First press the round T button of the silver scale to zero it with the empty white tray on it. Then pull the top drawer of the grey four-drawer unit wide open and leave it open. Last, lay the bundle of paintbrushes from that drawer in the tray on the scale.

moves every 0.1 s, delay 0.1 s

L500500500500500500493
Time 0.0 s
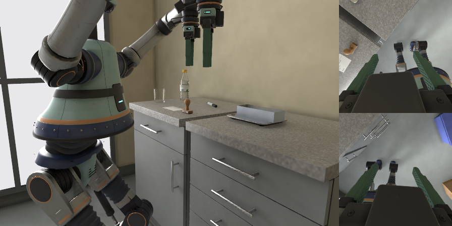C512 R522502424500600501476501403080e460456391 L517503499500600500476500403080e492455566

L507505504
L517512511500500499487
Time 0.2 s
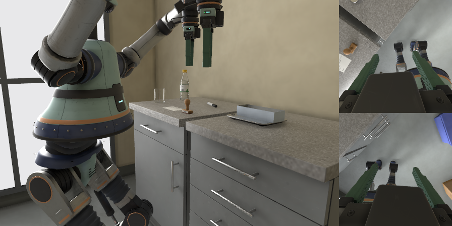C512 R522502424500600501476501403080e460456391 L518503499500600500476500403073e492455566

L527520517500500498500
L533525521500500497488
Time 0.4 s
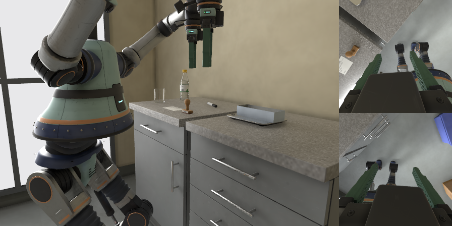C512 R522502424500600501476501403080e460456391 L522506502501600500476500403064e493457567

L536527524500499496500
L537527524500499496485e504515512
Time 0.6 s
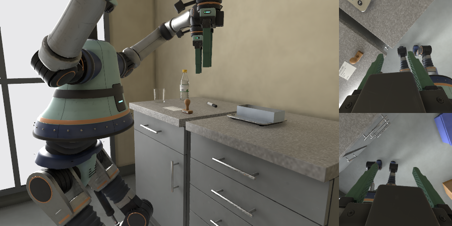C512 R522502424500600501476501403080e460456391 L530512507504600500476500403053e494461569

L537527524500500496500e504514509
L536527523500500496481e505515508
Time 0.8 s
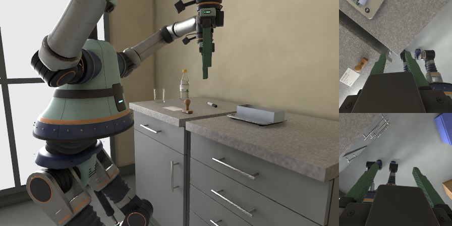C512 R522502424500600501476501403080e460455391 L538518512506600500477501403040e496464572

L537527524500499495500e504516509
L538527524500499492480e503515509
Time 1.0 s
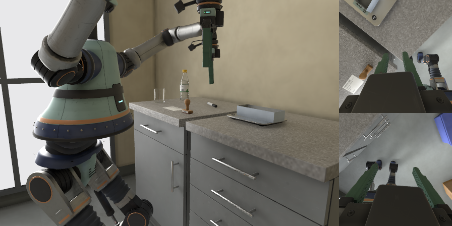C512 R522502424500600501476501403080e460456391 L546523517509600499477501403027e497467574

L538526524500499491500e502515509
L538525524499499491484e502515508
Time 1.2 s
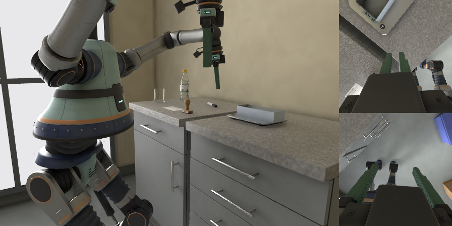C512 R523502424500600501476501403080e460455391 L555529522515599499478503403012e498471575

L537527524499499491500e503515507
L534529521500499491500
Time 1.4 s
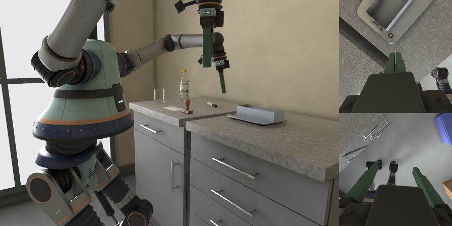C512 R522502424500600501476501403080e460456391 L563535527521598498479503402000e498474577

L526528515500499493500
L516524508500500494500
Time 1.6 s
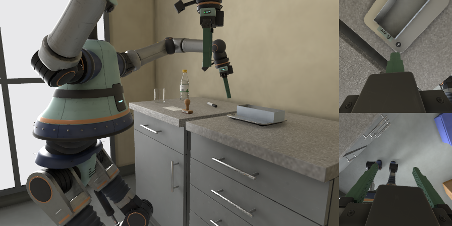C512 R522502424500600501476501403080e460455391 L570541531527596499480504402000e499477578

L508516502
L502507500
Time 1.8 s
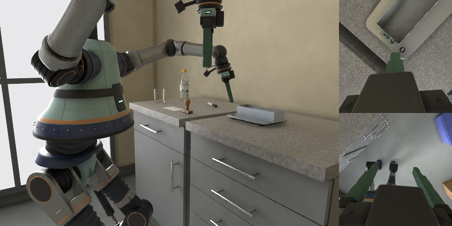C512 R523502424500600501476501403080e460455391 L573546532530595498480505402000e500480579

hold
hold
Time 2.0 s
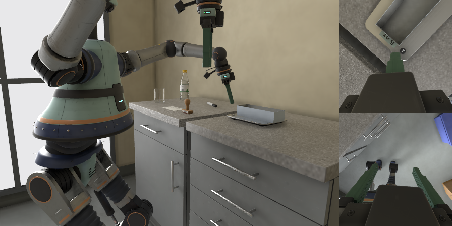C512 R522502424500600501476501403080e460455391 L573547532530595498480505402000e500481579

L500501499
L501509495
L502518490499500500500
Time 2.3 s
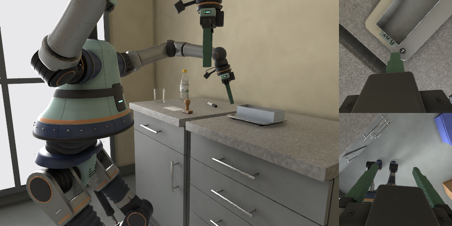C512 R522502424500600501476501403080e460455391 L573547532531595498480505402000e500481579

L502522490
L501519492
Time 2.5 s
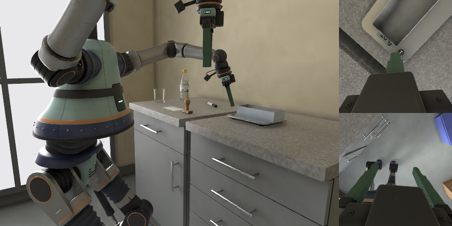C512 R522502424500600501476501403080e460455391 L574551530530595498480504402000e501482578

L500515496e503502496
L500511498
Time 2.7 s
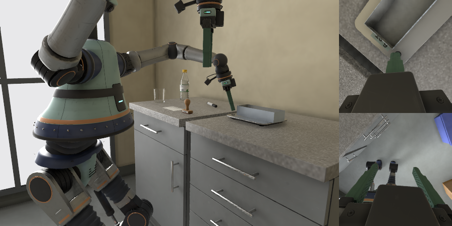C512 R523502424500600501476501403080e460455391 L574555528530595498480504402000e503484576

L500508499
L500507500
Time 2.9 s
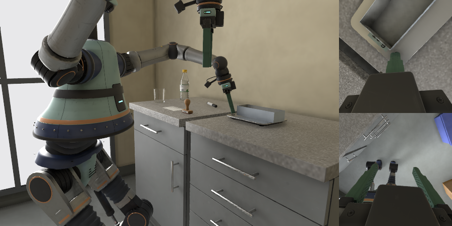C512 R522502424500600501476501403080e460456391 L574558528530595497480504402000e503484576

hold
hold
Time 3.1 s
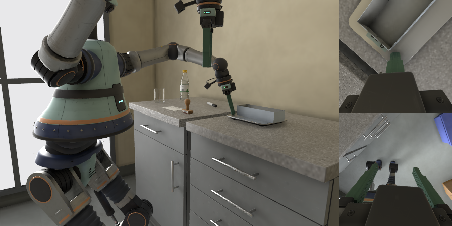C512 R522502424500600501476501403080e460456391 L574559528531595497480504402000e503484576

hold
L497487500
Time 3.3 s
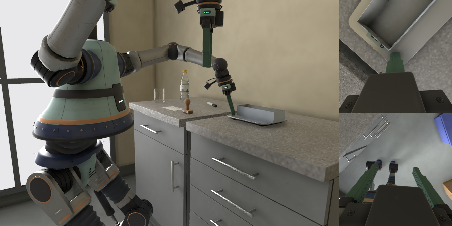C512 R522502424500600501476501403080e460456391 L574559528531595497480504402000e503484576

L492471498
L484461492
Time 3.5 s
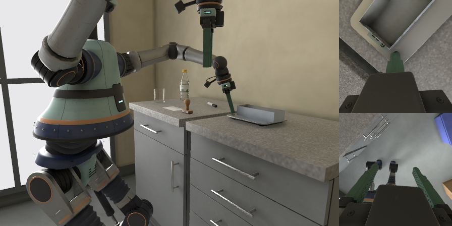C512 R523502424500600501476501403080e460456391 L573555528530595497480504402000e503484576

L477462487e489481505
L478471487
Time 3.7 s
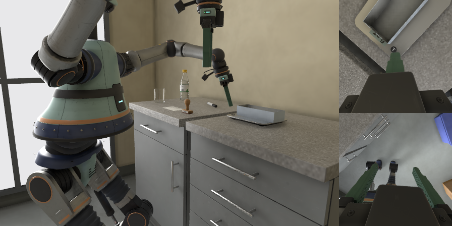C512 R522502424500600501476501403080e460456391 L569547526531595497480504402000e501481578

L483482490
L491492494
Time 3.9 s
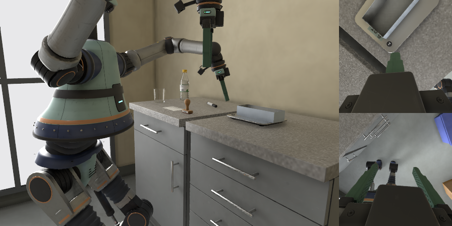C512 R522502424500600501476501403080e460456391 L564541523531595498480504402000e499477578

L497498498
hold
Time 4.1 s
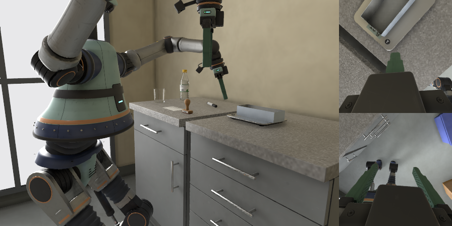C512 R522502424500600501476501403080e460456391 L563540522531595498480504402000e498476579

hold
R500515502504502498497
R500532503507505496500
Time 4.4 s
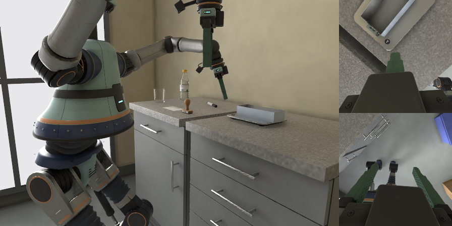C512 R522502424500600501476501403080e460456391 L563540522531595498480504402000e498476579

R500545503510506494494
R501551505511507493491e490519470
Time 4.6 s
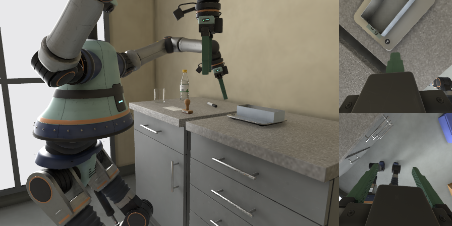C512 R523509424503600505473506404077e459458387 L563540522530595498480504402000e498476579

R502553506512507493500e491521473
R502554506512507492495e492524474
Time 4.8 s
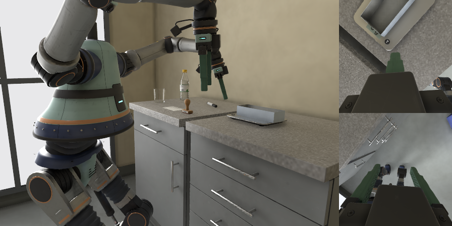C512 R523520425509599513469515406068e456462380 L563540522530595498480504402000e498476579

R503554506513508492500e492527475
R504552507514509491495e492528478
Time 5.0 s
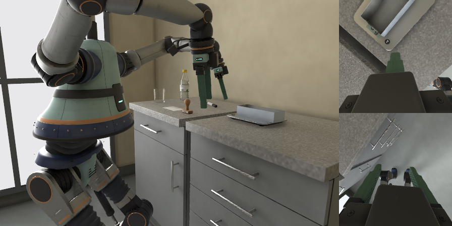C512 R524532427516597521465525410063e455467375 L563540522530595497480504402000e498476579

R505548507514509491500e493528481
R506544506514509491495e494527484
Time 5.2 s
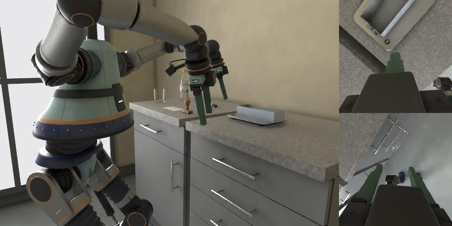C512 R525543428524593529461536415058e453474370 L563540522530595498480504402000e498476579

R507540506514509491500e495528486
R508537507514509491495e496534487
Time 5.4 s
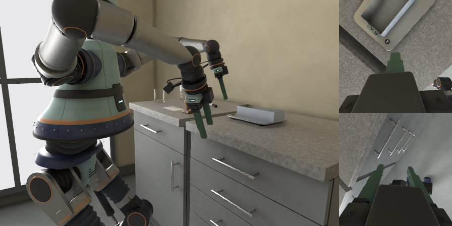C512 R526553429532588536458547422053e452479367 L563540522530595497480504402000e498476579

R509532506514508491500e495534488
R509529506514509491495e496535491
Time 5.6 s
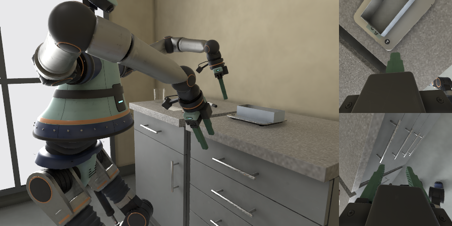C512 R528561431540581543457558431048e451486364 L563540522530595498480504402000e498476579

R510525506514509491500e497536494
R512522507514508491494e495539495 Le500499499
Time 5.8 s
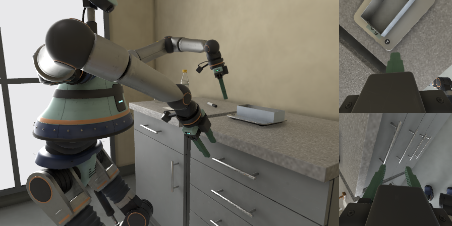C512 R530568432548573548457568440043e450494362 L563540522531595497480504402000e498476579

R516524508513508492500e498546500
R518527510512507492497e497554504
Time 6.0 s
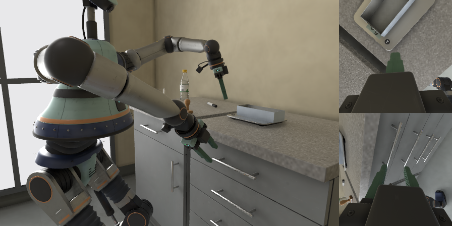C512 R532572433556565552458576451037e450502361 L563540522531595497480504402000e498476578

R522528513512507492500e496562510
R527528515513508492500e495568519
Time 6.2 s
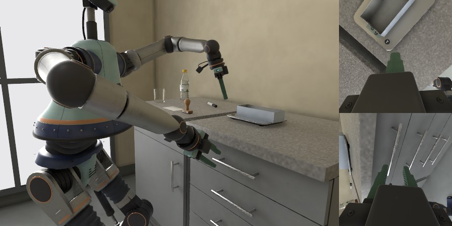C512 R536578435562557554460582460034e449513362 L563540522531595497480504402000e498476578

R527522514511508492500e495560523
R522515512508506494500e496545522
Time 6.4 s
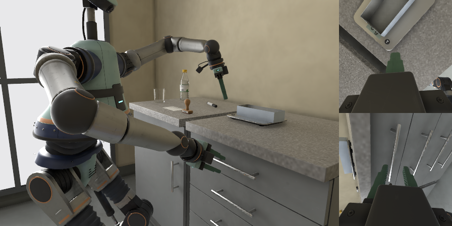C512 R542584438568547555463588470034e449527365 L563540522531595498480504402000e498475578

R515507508505504496500e498528515
Re499513508
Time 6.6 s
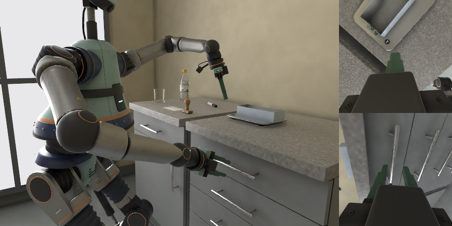C512 R546588441573541555466591478034e448536370 L563540522531595498480504402000e498475578

R502500501
hold
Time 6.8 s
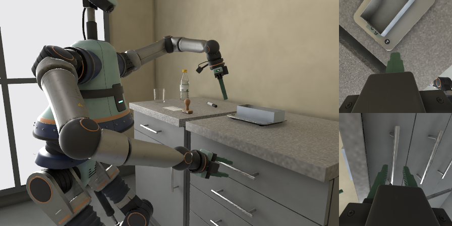C512 R548589442574539555467592480034e448539372 L563540522530595498480504402000e498476578

hold
R510503504
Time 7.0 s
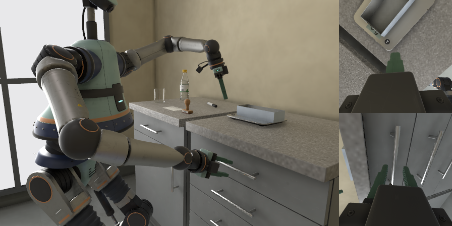C512 R548589442574539554467592480034e448540372 L563540522531595498480504402000e498475578

R519505508
R521506510
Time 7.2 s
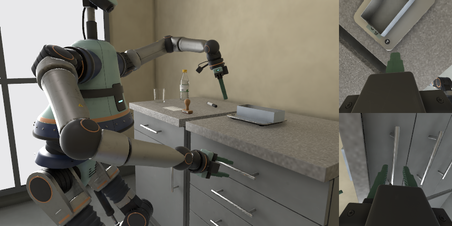C512 R550589442575539554467592480034e450540373 L563540522531595498480504402000e498475578

R519507510
R516507510
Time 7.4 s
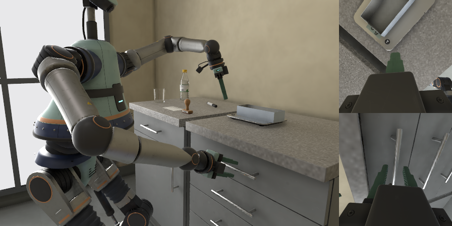C512 R554590444574539554467592480034e455539376 L563540522530595498480504402000e498475578

R512506508
R507504505
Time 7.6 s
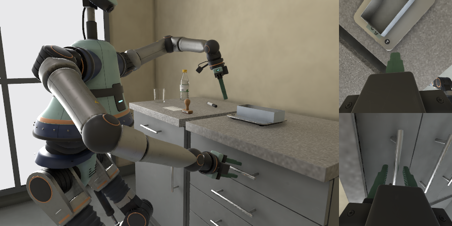C512 R558592447574539555467592480034e459539380 L563540522531595498480504402000e498475578

hold
hold
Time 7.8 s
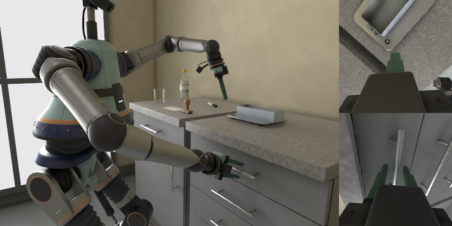C512 R560593448574539555467592480034e460539381 L563540522531595498480504402000e498475578

hold
R500500500500500500466
hold
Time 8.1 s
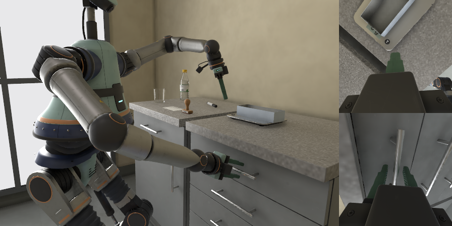C512 R560593448574539554467592480034e460539381 L563540522531595498480504402000e498475578

hold
hold
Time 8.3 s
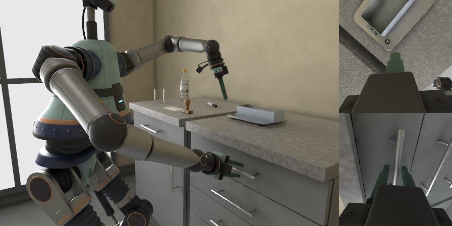C512 R560593448574539554467592480023e460539381 L563540522531595498480504402000e498475578

hold
R500499500
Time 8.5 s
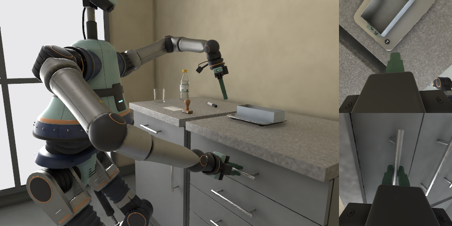C512 R560593448574539554466592480012e460539381 L563540522530595498480504402000e498475578

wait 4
R500498500
hold
hold
R490498494
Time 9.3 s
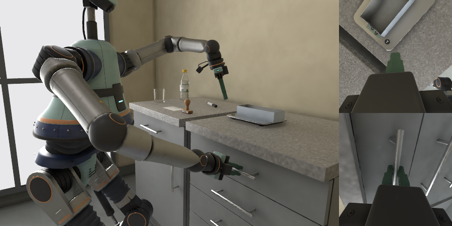C512 R560593448574539554466592480012e460539381 L563540522530595498480504402000e498475578

R479498487
R465498478
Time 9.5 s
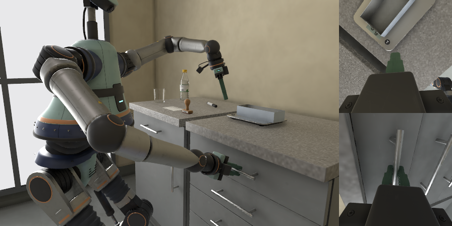C512 R558593447574539554466592480012e459539381 L563540522530595497480504402000e498475578

R454498472
R451498470
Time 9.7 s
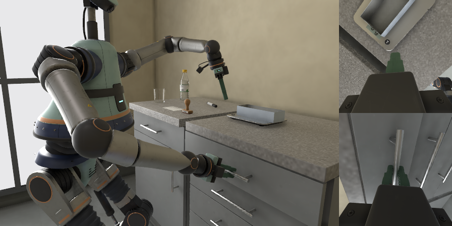C512 R550593442574539554466592480012e453541376 L563540522530595497480504402000e498475578

R453498472501500499500
R455498473
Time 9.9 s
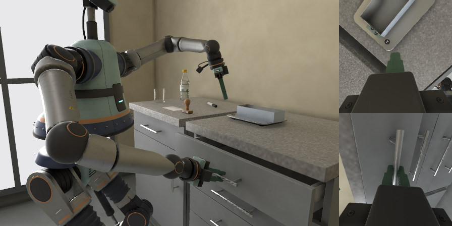C512 R539593435575539554466592480012e442541369 L563540522530595497480504402000e498475578

R454498472
R453498472
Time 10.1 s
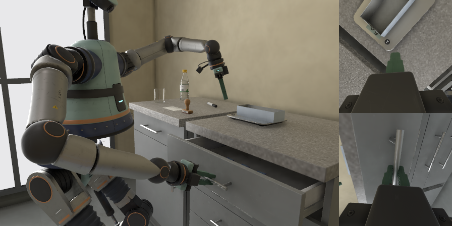C512 R530593430575539554467592480012e433539365 L563540522530595497480504402000e498475578

R453498471
R453498472501500500500
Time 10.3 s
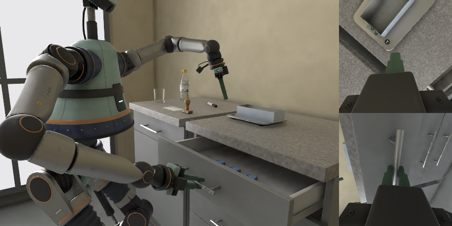C512 R520593424575539554467592480012e424535360 L563540522530595497480504402000e498475578

R454497472
R454497472
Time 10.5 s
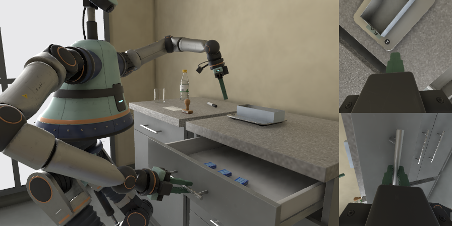C512 R510593418575539554467592480012e416529357 L563540522530595497480504402000e498475578

R454497471
R454497471501501500500
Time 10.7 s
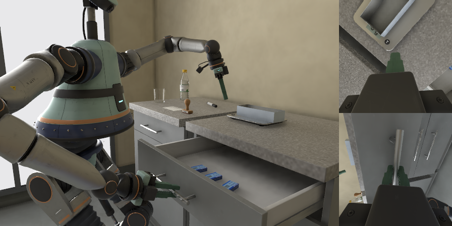C512 R499593412574539554467592480012e410523355 L563540522530595498480504402000e498475578

R456497472
R459497473
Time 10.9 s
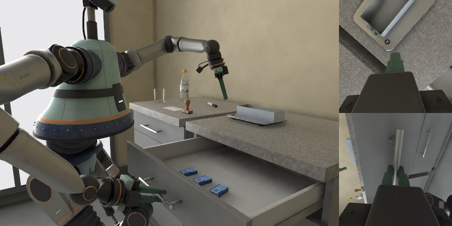C512 R490594406574539554467592480012e405517354 L563540522530595498480504402000e498475578

R463497476
R472497481
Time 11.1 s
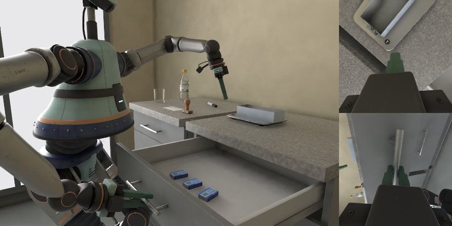C512 R481594400574539555467592480012e401511354 L563540522530595498480504402000e498475578

R480496487
R490496493
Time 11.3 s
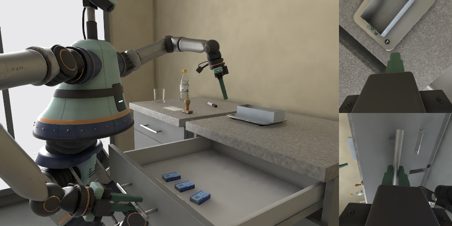C512 R475594397574539555467592480012e399508354 L563540522530595498480504402000e498475578

hold
hold
R498497498500501500510
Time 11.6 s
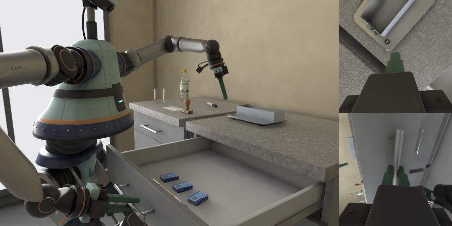C512 R474594396574539554467592480012e398507354 L563540522530595498480504402000e498475578

hold
hold
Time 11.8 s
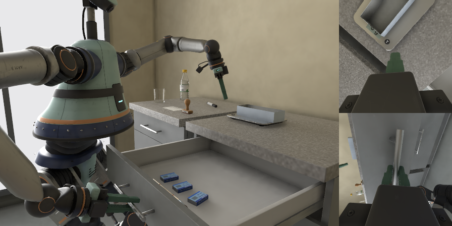C512 R474593396575538554467592480017e398507354 L563540522530595498480504402000e498475578

R498501499
hold
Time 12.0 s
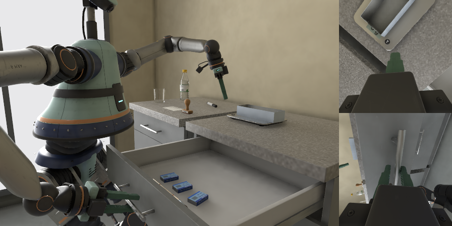C512 R474592396575539554467592480022e398506354 L563540522531595498480504402000e498475578

hold
hold
hold
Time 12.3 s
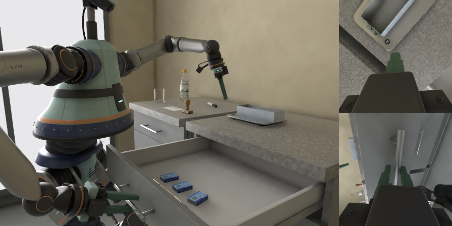C512 R473593396575539554467592480022e398506354 L563540522530595498480504402000e498475578

hold
R500501500
R500502500
R500501500
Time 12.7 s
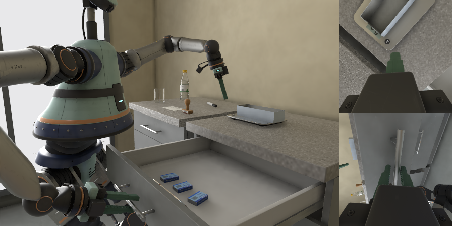C512 R473593396575539554467592480022e398506354 L563540522530595498480504402000e498475578

hold
hold
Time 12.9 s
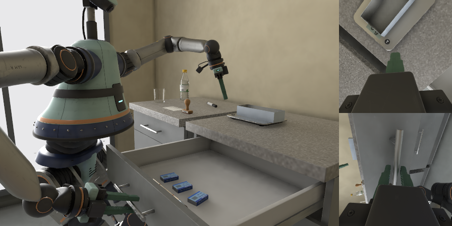C512 R473593396575539554467592480022e398506354 L563540522531595498480504402000e498475578

R489492492
R479483483
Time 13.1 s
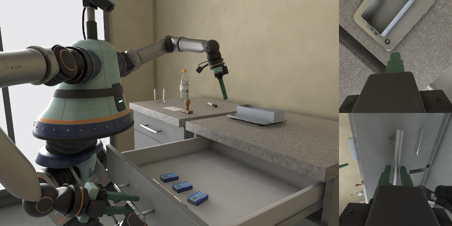C512 R473593396575539554467592480022e398506354 L563540522530595498480504402000e498475578

R478471479
R482463476501500500500e492458506
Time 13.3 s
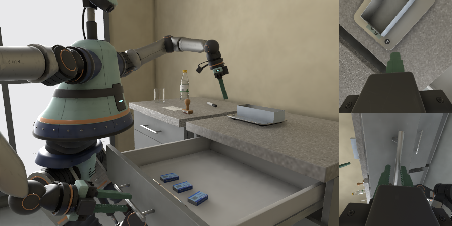C512 R468588391575539554467592480022e396501354 L563540522531595498480504402000e498475578

R487464467e498463506
R491471459e498472506
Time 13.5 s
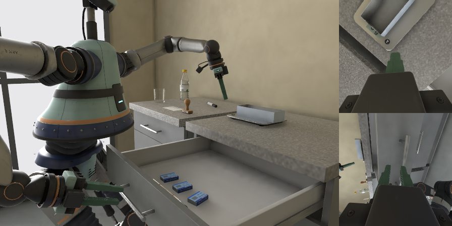C512 R464580386575539554466592480022e394492355 L563540522530595498480504402000e498476578

R493475454
R495479456
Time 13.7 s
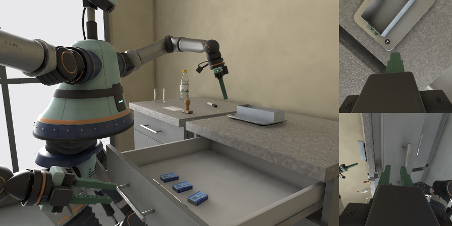C512 R462574376575539554466592480022e394485357 L563540522531595498480504402000e498475578

R496484465
R498489475
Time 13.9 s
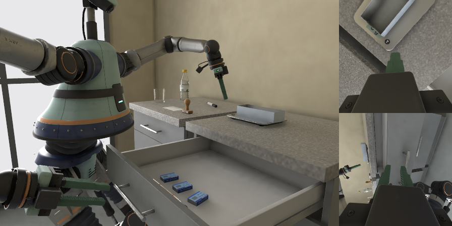C512 R461570367574539554466592480022e394483358 L563540522530595498480504402000e498476578

R499495488
hold
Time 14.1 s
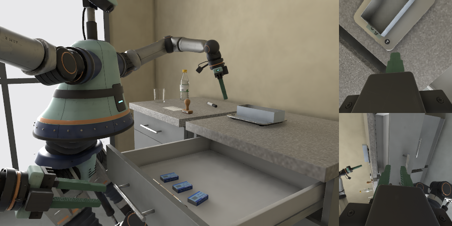C512 R460568363575539554466592480022e394482358 L563540522531595498480504402000e498476578

hold
hold
L491502486499504500510
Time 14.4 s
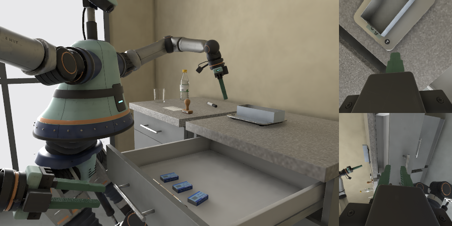C512 R460567362575539554467592480022e394482358 L563540522530595498480504402000e498476578

L482504471498508500515
L476505460497511500500
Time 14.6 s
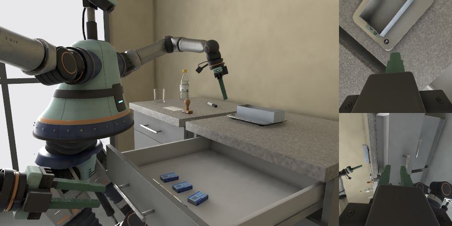C512 R460567363575539554467592480022e394482358 L561540520530595496477503403003e498476578

L473506454496513500512
L471507452496514500500e508496485
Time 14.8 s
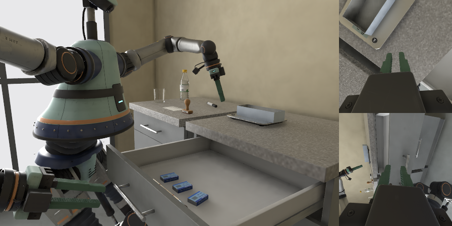C512 R460568363575539554467592480022e394482358 L556541512530595492470502405015e499476577

L471507452497515500509e509495482
L471508452497515501500e510497480
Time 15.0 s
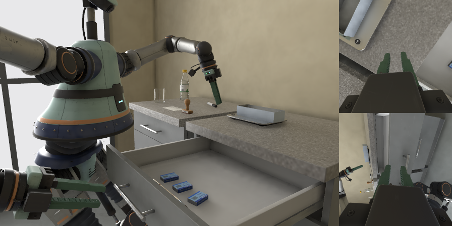C512 R460567363575539554467592480022e394482358 L549543501529595486460499408024e501475574

L471510453496514501509e511500478
L471511454496514500500e511501477
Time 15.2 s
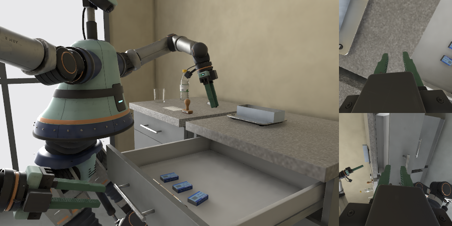C512 R460568363575539554467592480022e394482358 L543545491527595481450497414033e503474569

L471512454496515500509e512503474
L470514454496515501500e512505472
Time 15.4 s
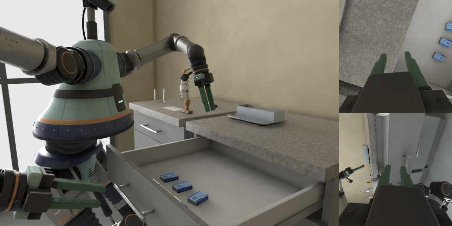C512 R460568363575539554467592480022e394482358 L536547481524594476441495419042e505474564

L471515455496514501506e511506470
L471516455497512500500
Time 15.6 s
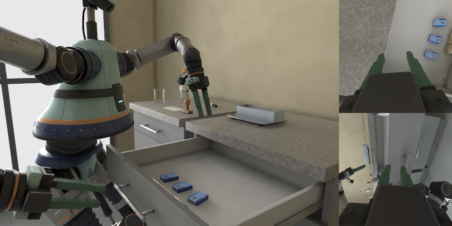C512 R460568363575539554467592480022e394482358 L529550471521593471432492427051e508475557

L471517455497510500500
L472518456498507500500
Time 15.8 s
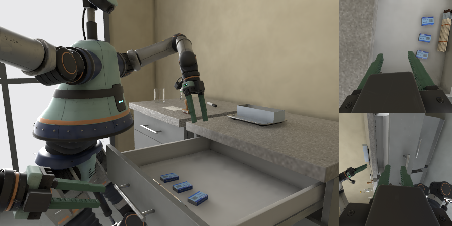C512 R460568363575539554467592480022e394482358 L523554462518593467426491433056e510476550

L472520457498505500500e505507456
L472521458499504500500e502509453
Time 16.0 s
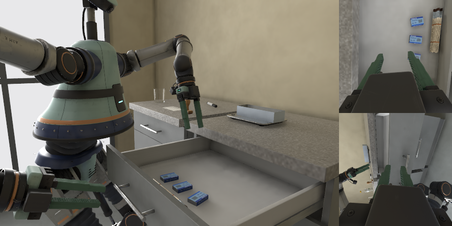C512 R460568363575539554467592480022e394482358 L516557452516592465422490438056e512479541

L472523459499503500500e499512454
L473524459499503500500e496515454
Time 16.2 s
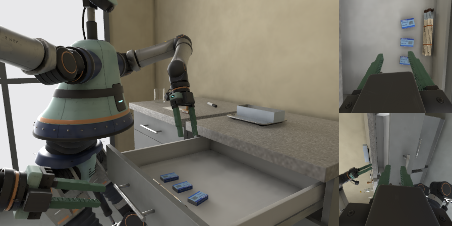C512 R460567363575539554467592480022e394482358 L510562443514592464421489440056e512480531

L473524460499503500500e494518456
L473525460499504500500e491519457
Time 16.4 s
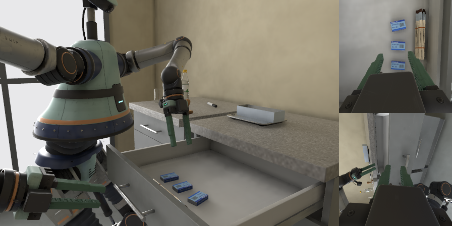C512 R460568363575539554467592480022e394482358 L504567434513592463419489442056e511483521

L475525463498503499500
L481521472499502499500
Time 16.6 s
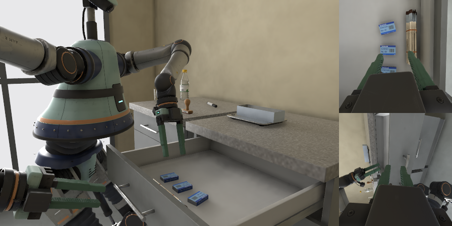C512 R460567363575539554467592480022e394482358 L497573426512592463418488444056e509488511

L487514481499502500500
L494507490
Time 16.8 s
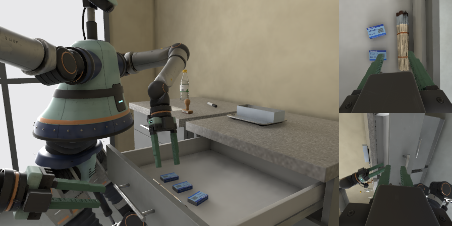C512 R460568363575539554467592480022e394482358 L493578419512592462417488446056e507492504

hold
hold
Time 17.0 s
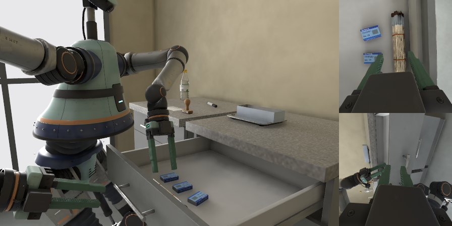C512 R460568363575539554467592480022e394482358 L491579417511591461416488447056e506494502

hold
L497510497500501500495
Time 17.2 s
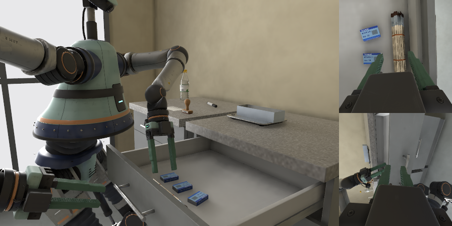C512 R460568363575539554467592480022e394482358 L491579417511591461416488447056e506494502

L494520493500502500493e497520491
L493524492500502500500e498528493
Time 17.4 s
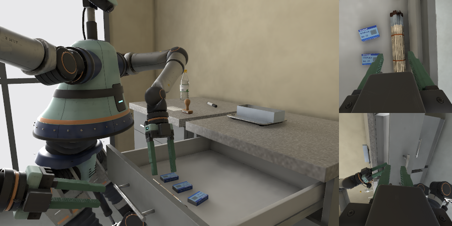C512 R460567363575539554467592480022e394482358 L490582416511591461416488448051e505495501

L496522494e498527496
L498520496500501500500e498521498
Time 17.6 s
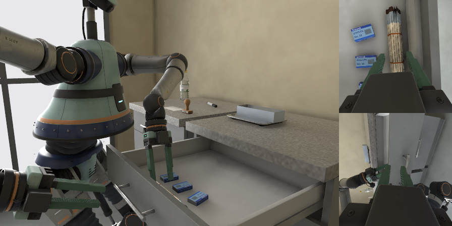C512 R460568363575539554467592480022e394482358 L489587414510591461415488449049e505501499

L499519497e498521499
L499516498e498521500
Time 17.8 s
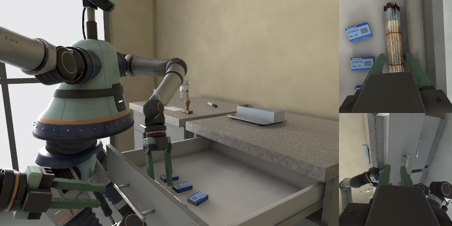C512 R460567363575539554467592480022e394482358 L488592413510591461415487449049e504506499

L499514498e498519501
L500508499
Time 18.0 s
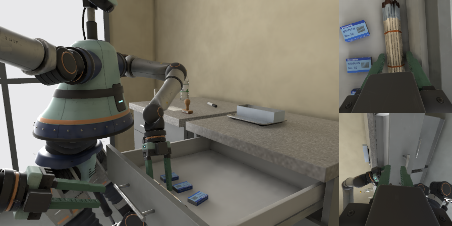C512 R460567363575539554467592480022e394482358 L488595413510591461415487449049e504511499

hold
hold
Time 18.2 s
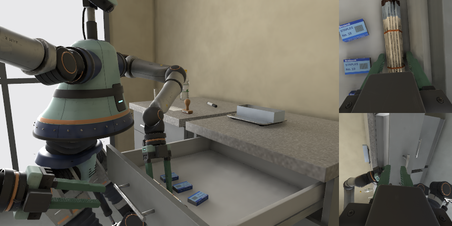C512 R460568363575539554467592480022e394482358 L488596413510591461415488449049e503513499

L500499500500500500460
L500500500500500500460
L500500500500500500460
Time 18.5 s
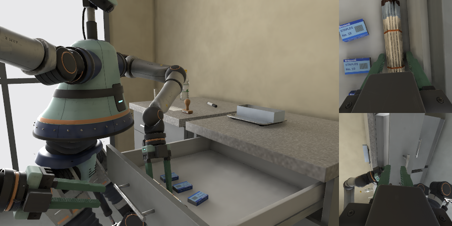C512 R460568363575539554467592480022e394482358 L488596413510591461415488449046e503513499

L500500500500500500490
L500500500500500500490
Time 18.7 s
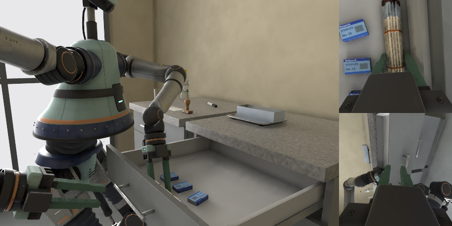C512 R460568363575539554467592480022e394482358 L488596413510591461415488449039e503513499

L500500500500500500490
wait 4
L501489503
L502476506
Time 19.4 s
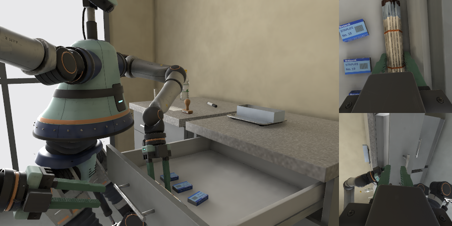C512 R460568363575539554467592480022e394482358 L488596413510591461415488449039e503513499

L505465512
L508459518501500499500e512470518
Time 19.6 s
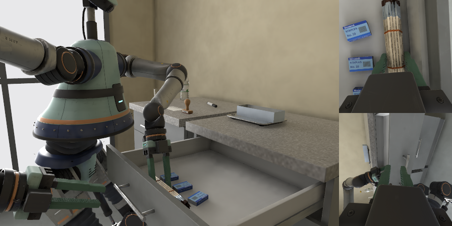C512 R460568363575539554467592480022e394482358 L488591414510591461415488449039e505510501

L513457523e512466524
L518458526501500499500e512469531
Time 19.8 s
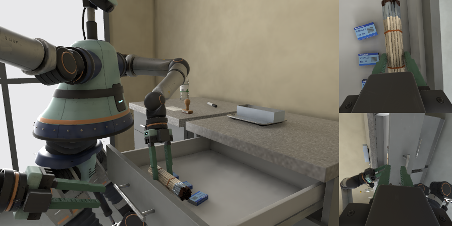C512 R460568363575539554467592480022e394482358 L490583418511591461415488449039e508504505

L524462528
L528466529501500499500
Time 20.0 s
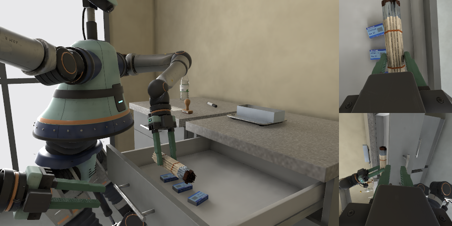C512 R460568363575538554467592480022e394482358 L494574423512591461415489449039e511497511

L532469530
L533470531501500499500
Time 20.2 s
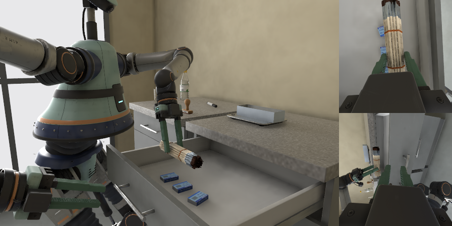C512 R460568363575539554467592480022e394482358 L500566429512592462414490449039e513493519

L533471531
L534472531501499499500
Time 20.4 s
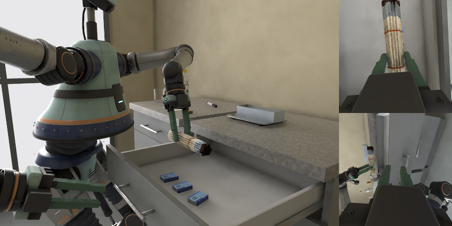C512 R460568363575539554467592480022e394482358 L508560436513592462414491449039e514490528

L534474531e498488534
L535476532501500499500e496488533
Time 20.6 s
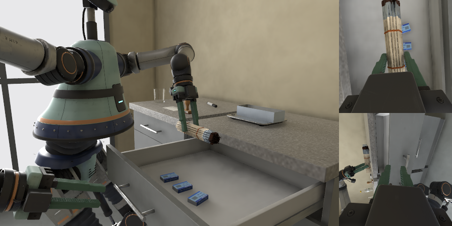C512 R460568363575539554467592480022e394482358 L515554443514592463414492449039e514487536

L536479534
L537482536501500499500
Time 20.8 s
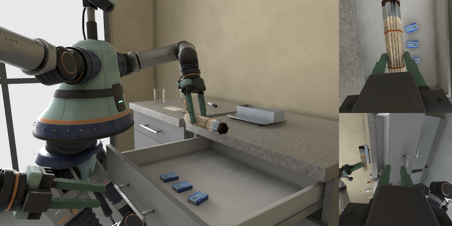C512 R460567363575539554467592480022e394482358 L523548449514592463414493449039e514485543

L537486537
L536490537501500499500
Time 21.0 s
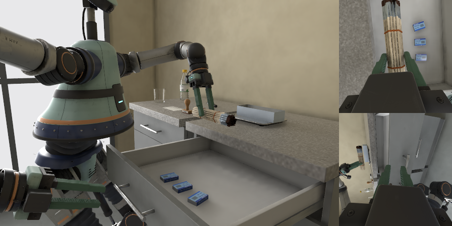C512 R460568363575539554467592480022e394482358 L531544457515592464414493449039e513485550

L537494538
L537497538500499499500e494504522
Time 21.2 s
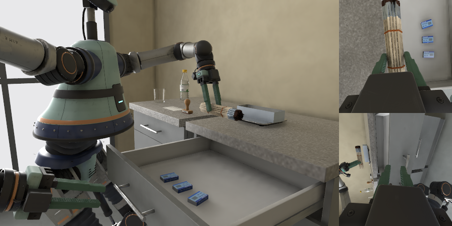C512 R460568363575539554467592480022e394482358 L539542465515592464414494449039e512486556

L537499539501499498500e494504520
L537499539e495505516
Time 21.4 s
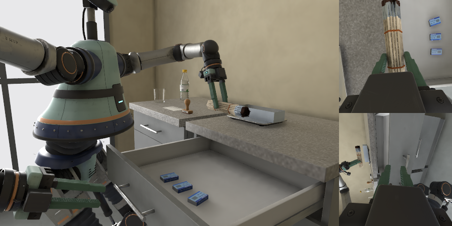C512 R460568363575539554467592480022e394482358 L548541473516592464414495449039e511487561

L537500539e496506513
L536499539500500499500e497505510
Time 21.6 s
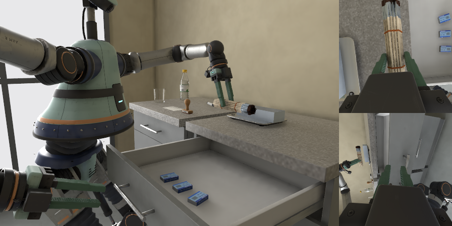C512 R460567363575539554467592480022e394482358 L556541482517592465414496448039e510488565

L537498540
L537499539501500499500
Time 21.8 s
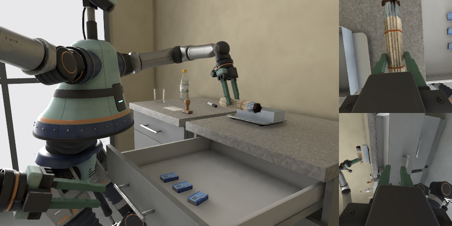C512 R460568363575539554467592480022e394482358 L564541490517592465414497448039e509489567

L537500539501500498500
L537499538
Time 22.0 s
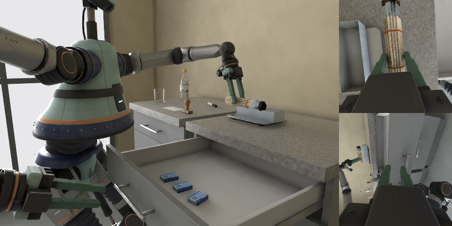C512 R460568363575539554467592480022e394482358 L572541498518592465414497448039e509491568

L537499539
L535498536501500498500
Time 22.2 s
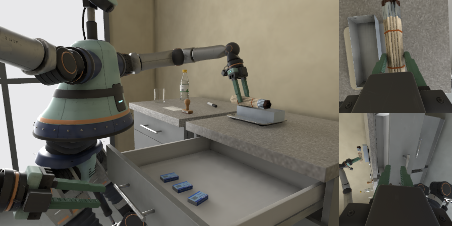C512 R460568363575539554467592480022e394482358 L580541507518592465414498449039e510492567

L528499529
L519498519
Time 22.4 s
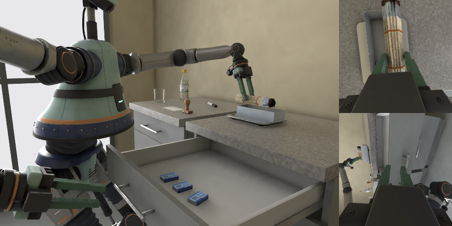C512 R460568363575539554467592480022e394482358 L588541515519592466414499449039e511493563

L510499510
hold
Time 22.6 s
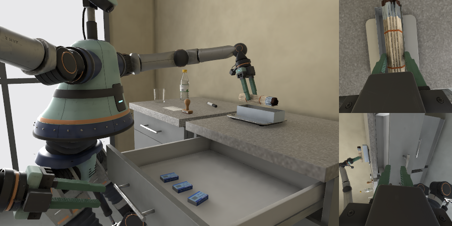C512 R460568363575539554467592480022e394482358 L593540519520592466414499449039e512494559

hold
hold
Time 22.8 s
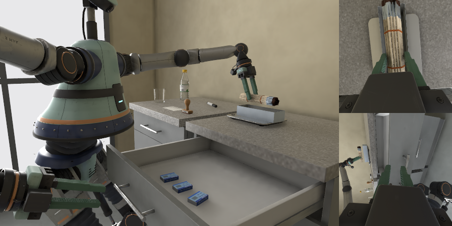C512 R460568363575539554467592480022e394482358 L593540520520592466414500449039e513494558

L503503496
L505507493
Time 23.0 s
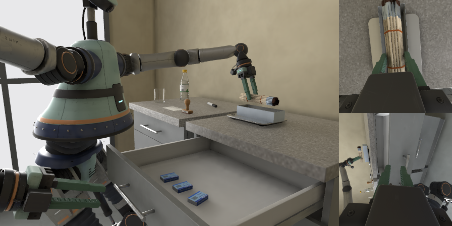C512 R460568363575539554467592480022e394482358 L593541520520592466414500449039e513494558

L505509493
L504509496
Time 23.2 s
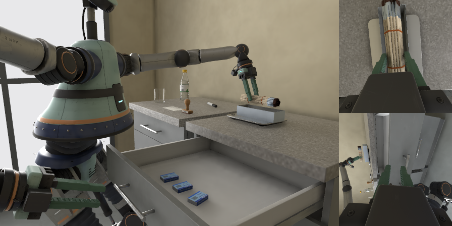C512 R460568363575539554467592480022e394482358 L594542519520592466414500449039e513494556

L502509498
L500509499
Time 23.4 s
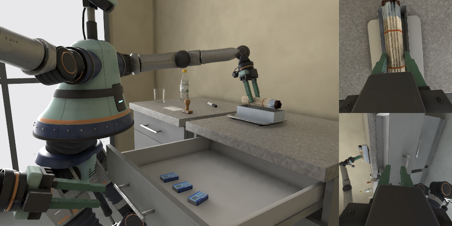C512 R460568363575539554467592480022e394482358 L595544518520592466414500449039e514495554

L500511500
L500514500e500503502
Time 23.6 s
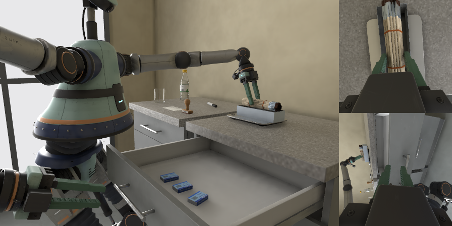C512 R460568363575539554467592480022e394482358 L595546517520592466414500449039e514496554

L500516500
L500515500
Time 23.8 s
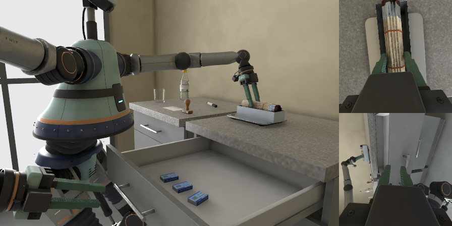C512 R460568363575539554467592480022e394482358 L595549517520592466414500449039e514497555

L500514500
L500512500
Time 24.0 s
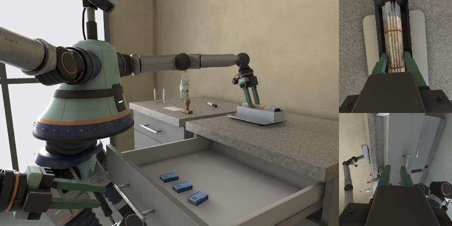C512 R460568363575539554467592480022e394482358 L595553517520592466414500448039e514499555

L500507500
hold
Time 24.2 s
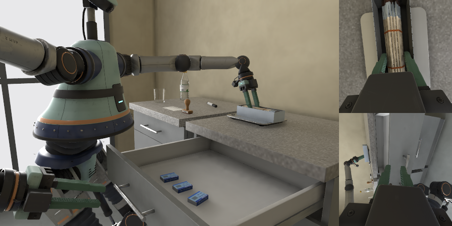C512 R460568363575539554467592480022e394482358 L595555517520592466414500448039e514500555

hold
hold
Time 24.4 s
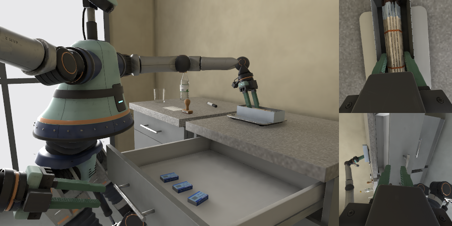C512 R460568363575539554467592480022e394482358 L595556517520592466414500449039e514500555

L500500500500500500510
L500500500500500500504
hold
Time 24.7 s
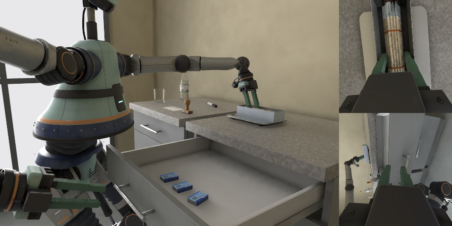C512 R460568363575539554467592480022e394482358 L595556517520592466414500448039e514500555

L500500500
hold
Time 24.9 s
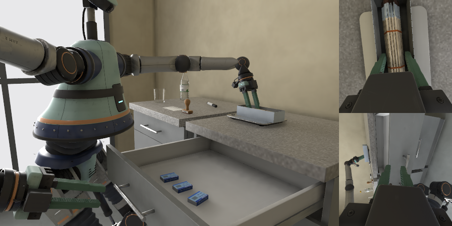C512 R460568363575539554467592480022e394482358 L595556517520592466414500448043e514500555

hold
L500495500
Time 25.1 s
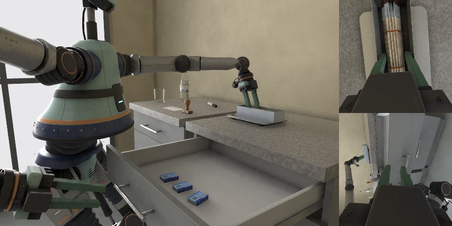C512 R460568363575539554467592480022e394482358 L595556517520592466414500448043e514500555

L500490500
L500485500
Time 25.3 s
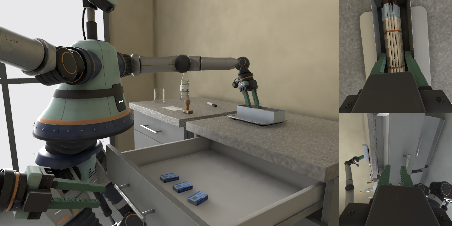C512 R460568363575539554467592480022e394482358 L595555517520592466414500449043e514500555

L500481500500500500503
L500476500
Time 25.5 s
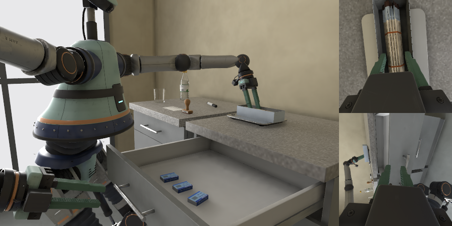C512 R460568363575539554467592480022e394482358 L595552517520592466414500449043e514499555

L498471500500500500516
L490468501
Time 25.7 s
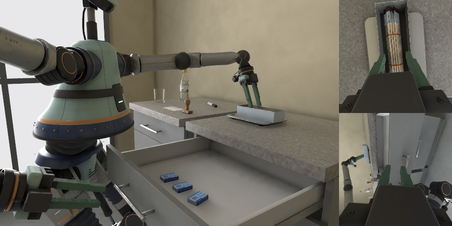C512 R460568363575539554467592480022e394482358 L595547517520592466414500449046e514497555

L480467502500500500520
L469473504e482483541
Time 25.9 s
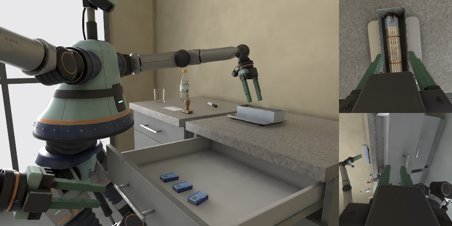C512 R460568363575539554467592480022e394482358 L594540517520592466414500449062e513493557

L464480504500500500509
L469488503500500501500
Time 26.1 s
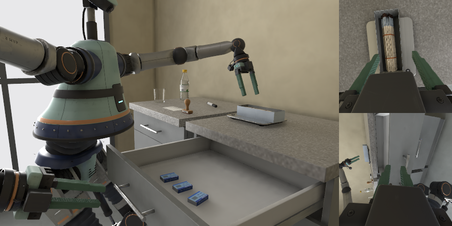C512 R460568363575539554467592480022e394482358 L588534518521592467414501449075e510490566

L479493502
L490497501
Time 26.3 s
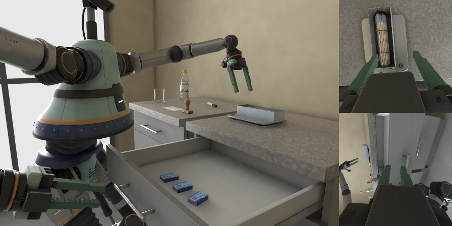C512 R460567363575539554467592480022e394482358 L581531519521592467414501448080e506488573

hold
hold
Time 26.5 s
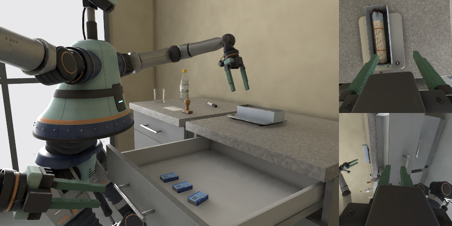C512 R460568363575539554467592480022e394482358 L578530520520592467414500448080e505488575

hold
hold
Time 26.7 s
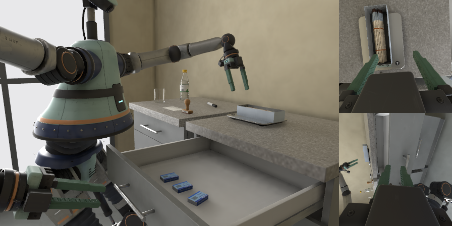C512 R460568363575539554467592480022e394482358 L578530520520592467414500448080e505488575

hold
hold
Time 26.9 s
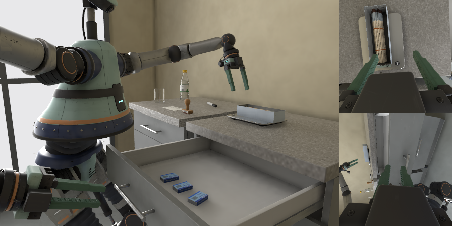C512 R460568363575539554467592480022e394482358 L578530520520592467414500448080e505488575

hold
hold
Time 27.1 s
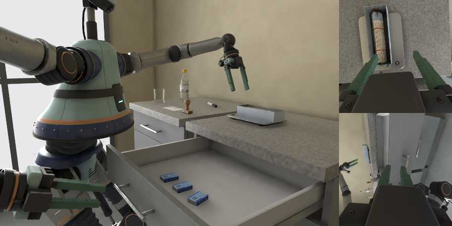C512 R460568363575539554467592480022e394482358 L578530520520592467414500449080e505488575

hold
hold
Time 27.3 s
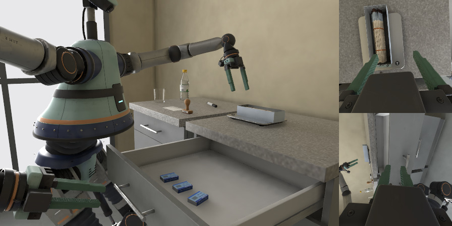C512 R460568363575539554467592480022e394482358 L578530520520592467414500449080e505488575

hold
hold
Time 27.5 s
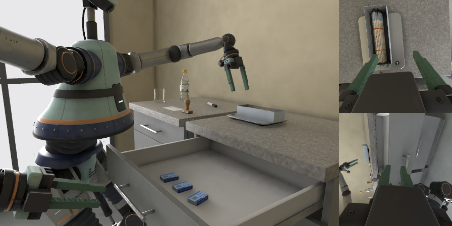C512 R460568363575539554467592480022e394482358 L578530520520592467414500449080e505488575

done
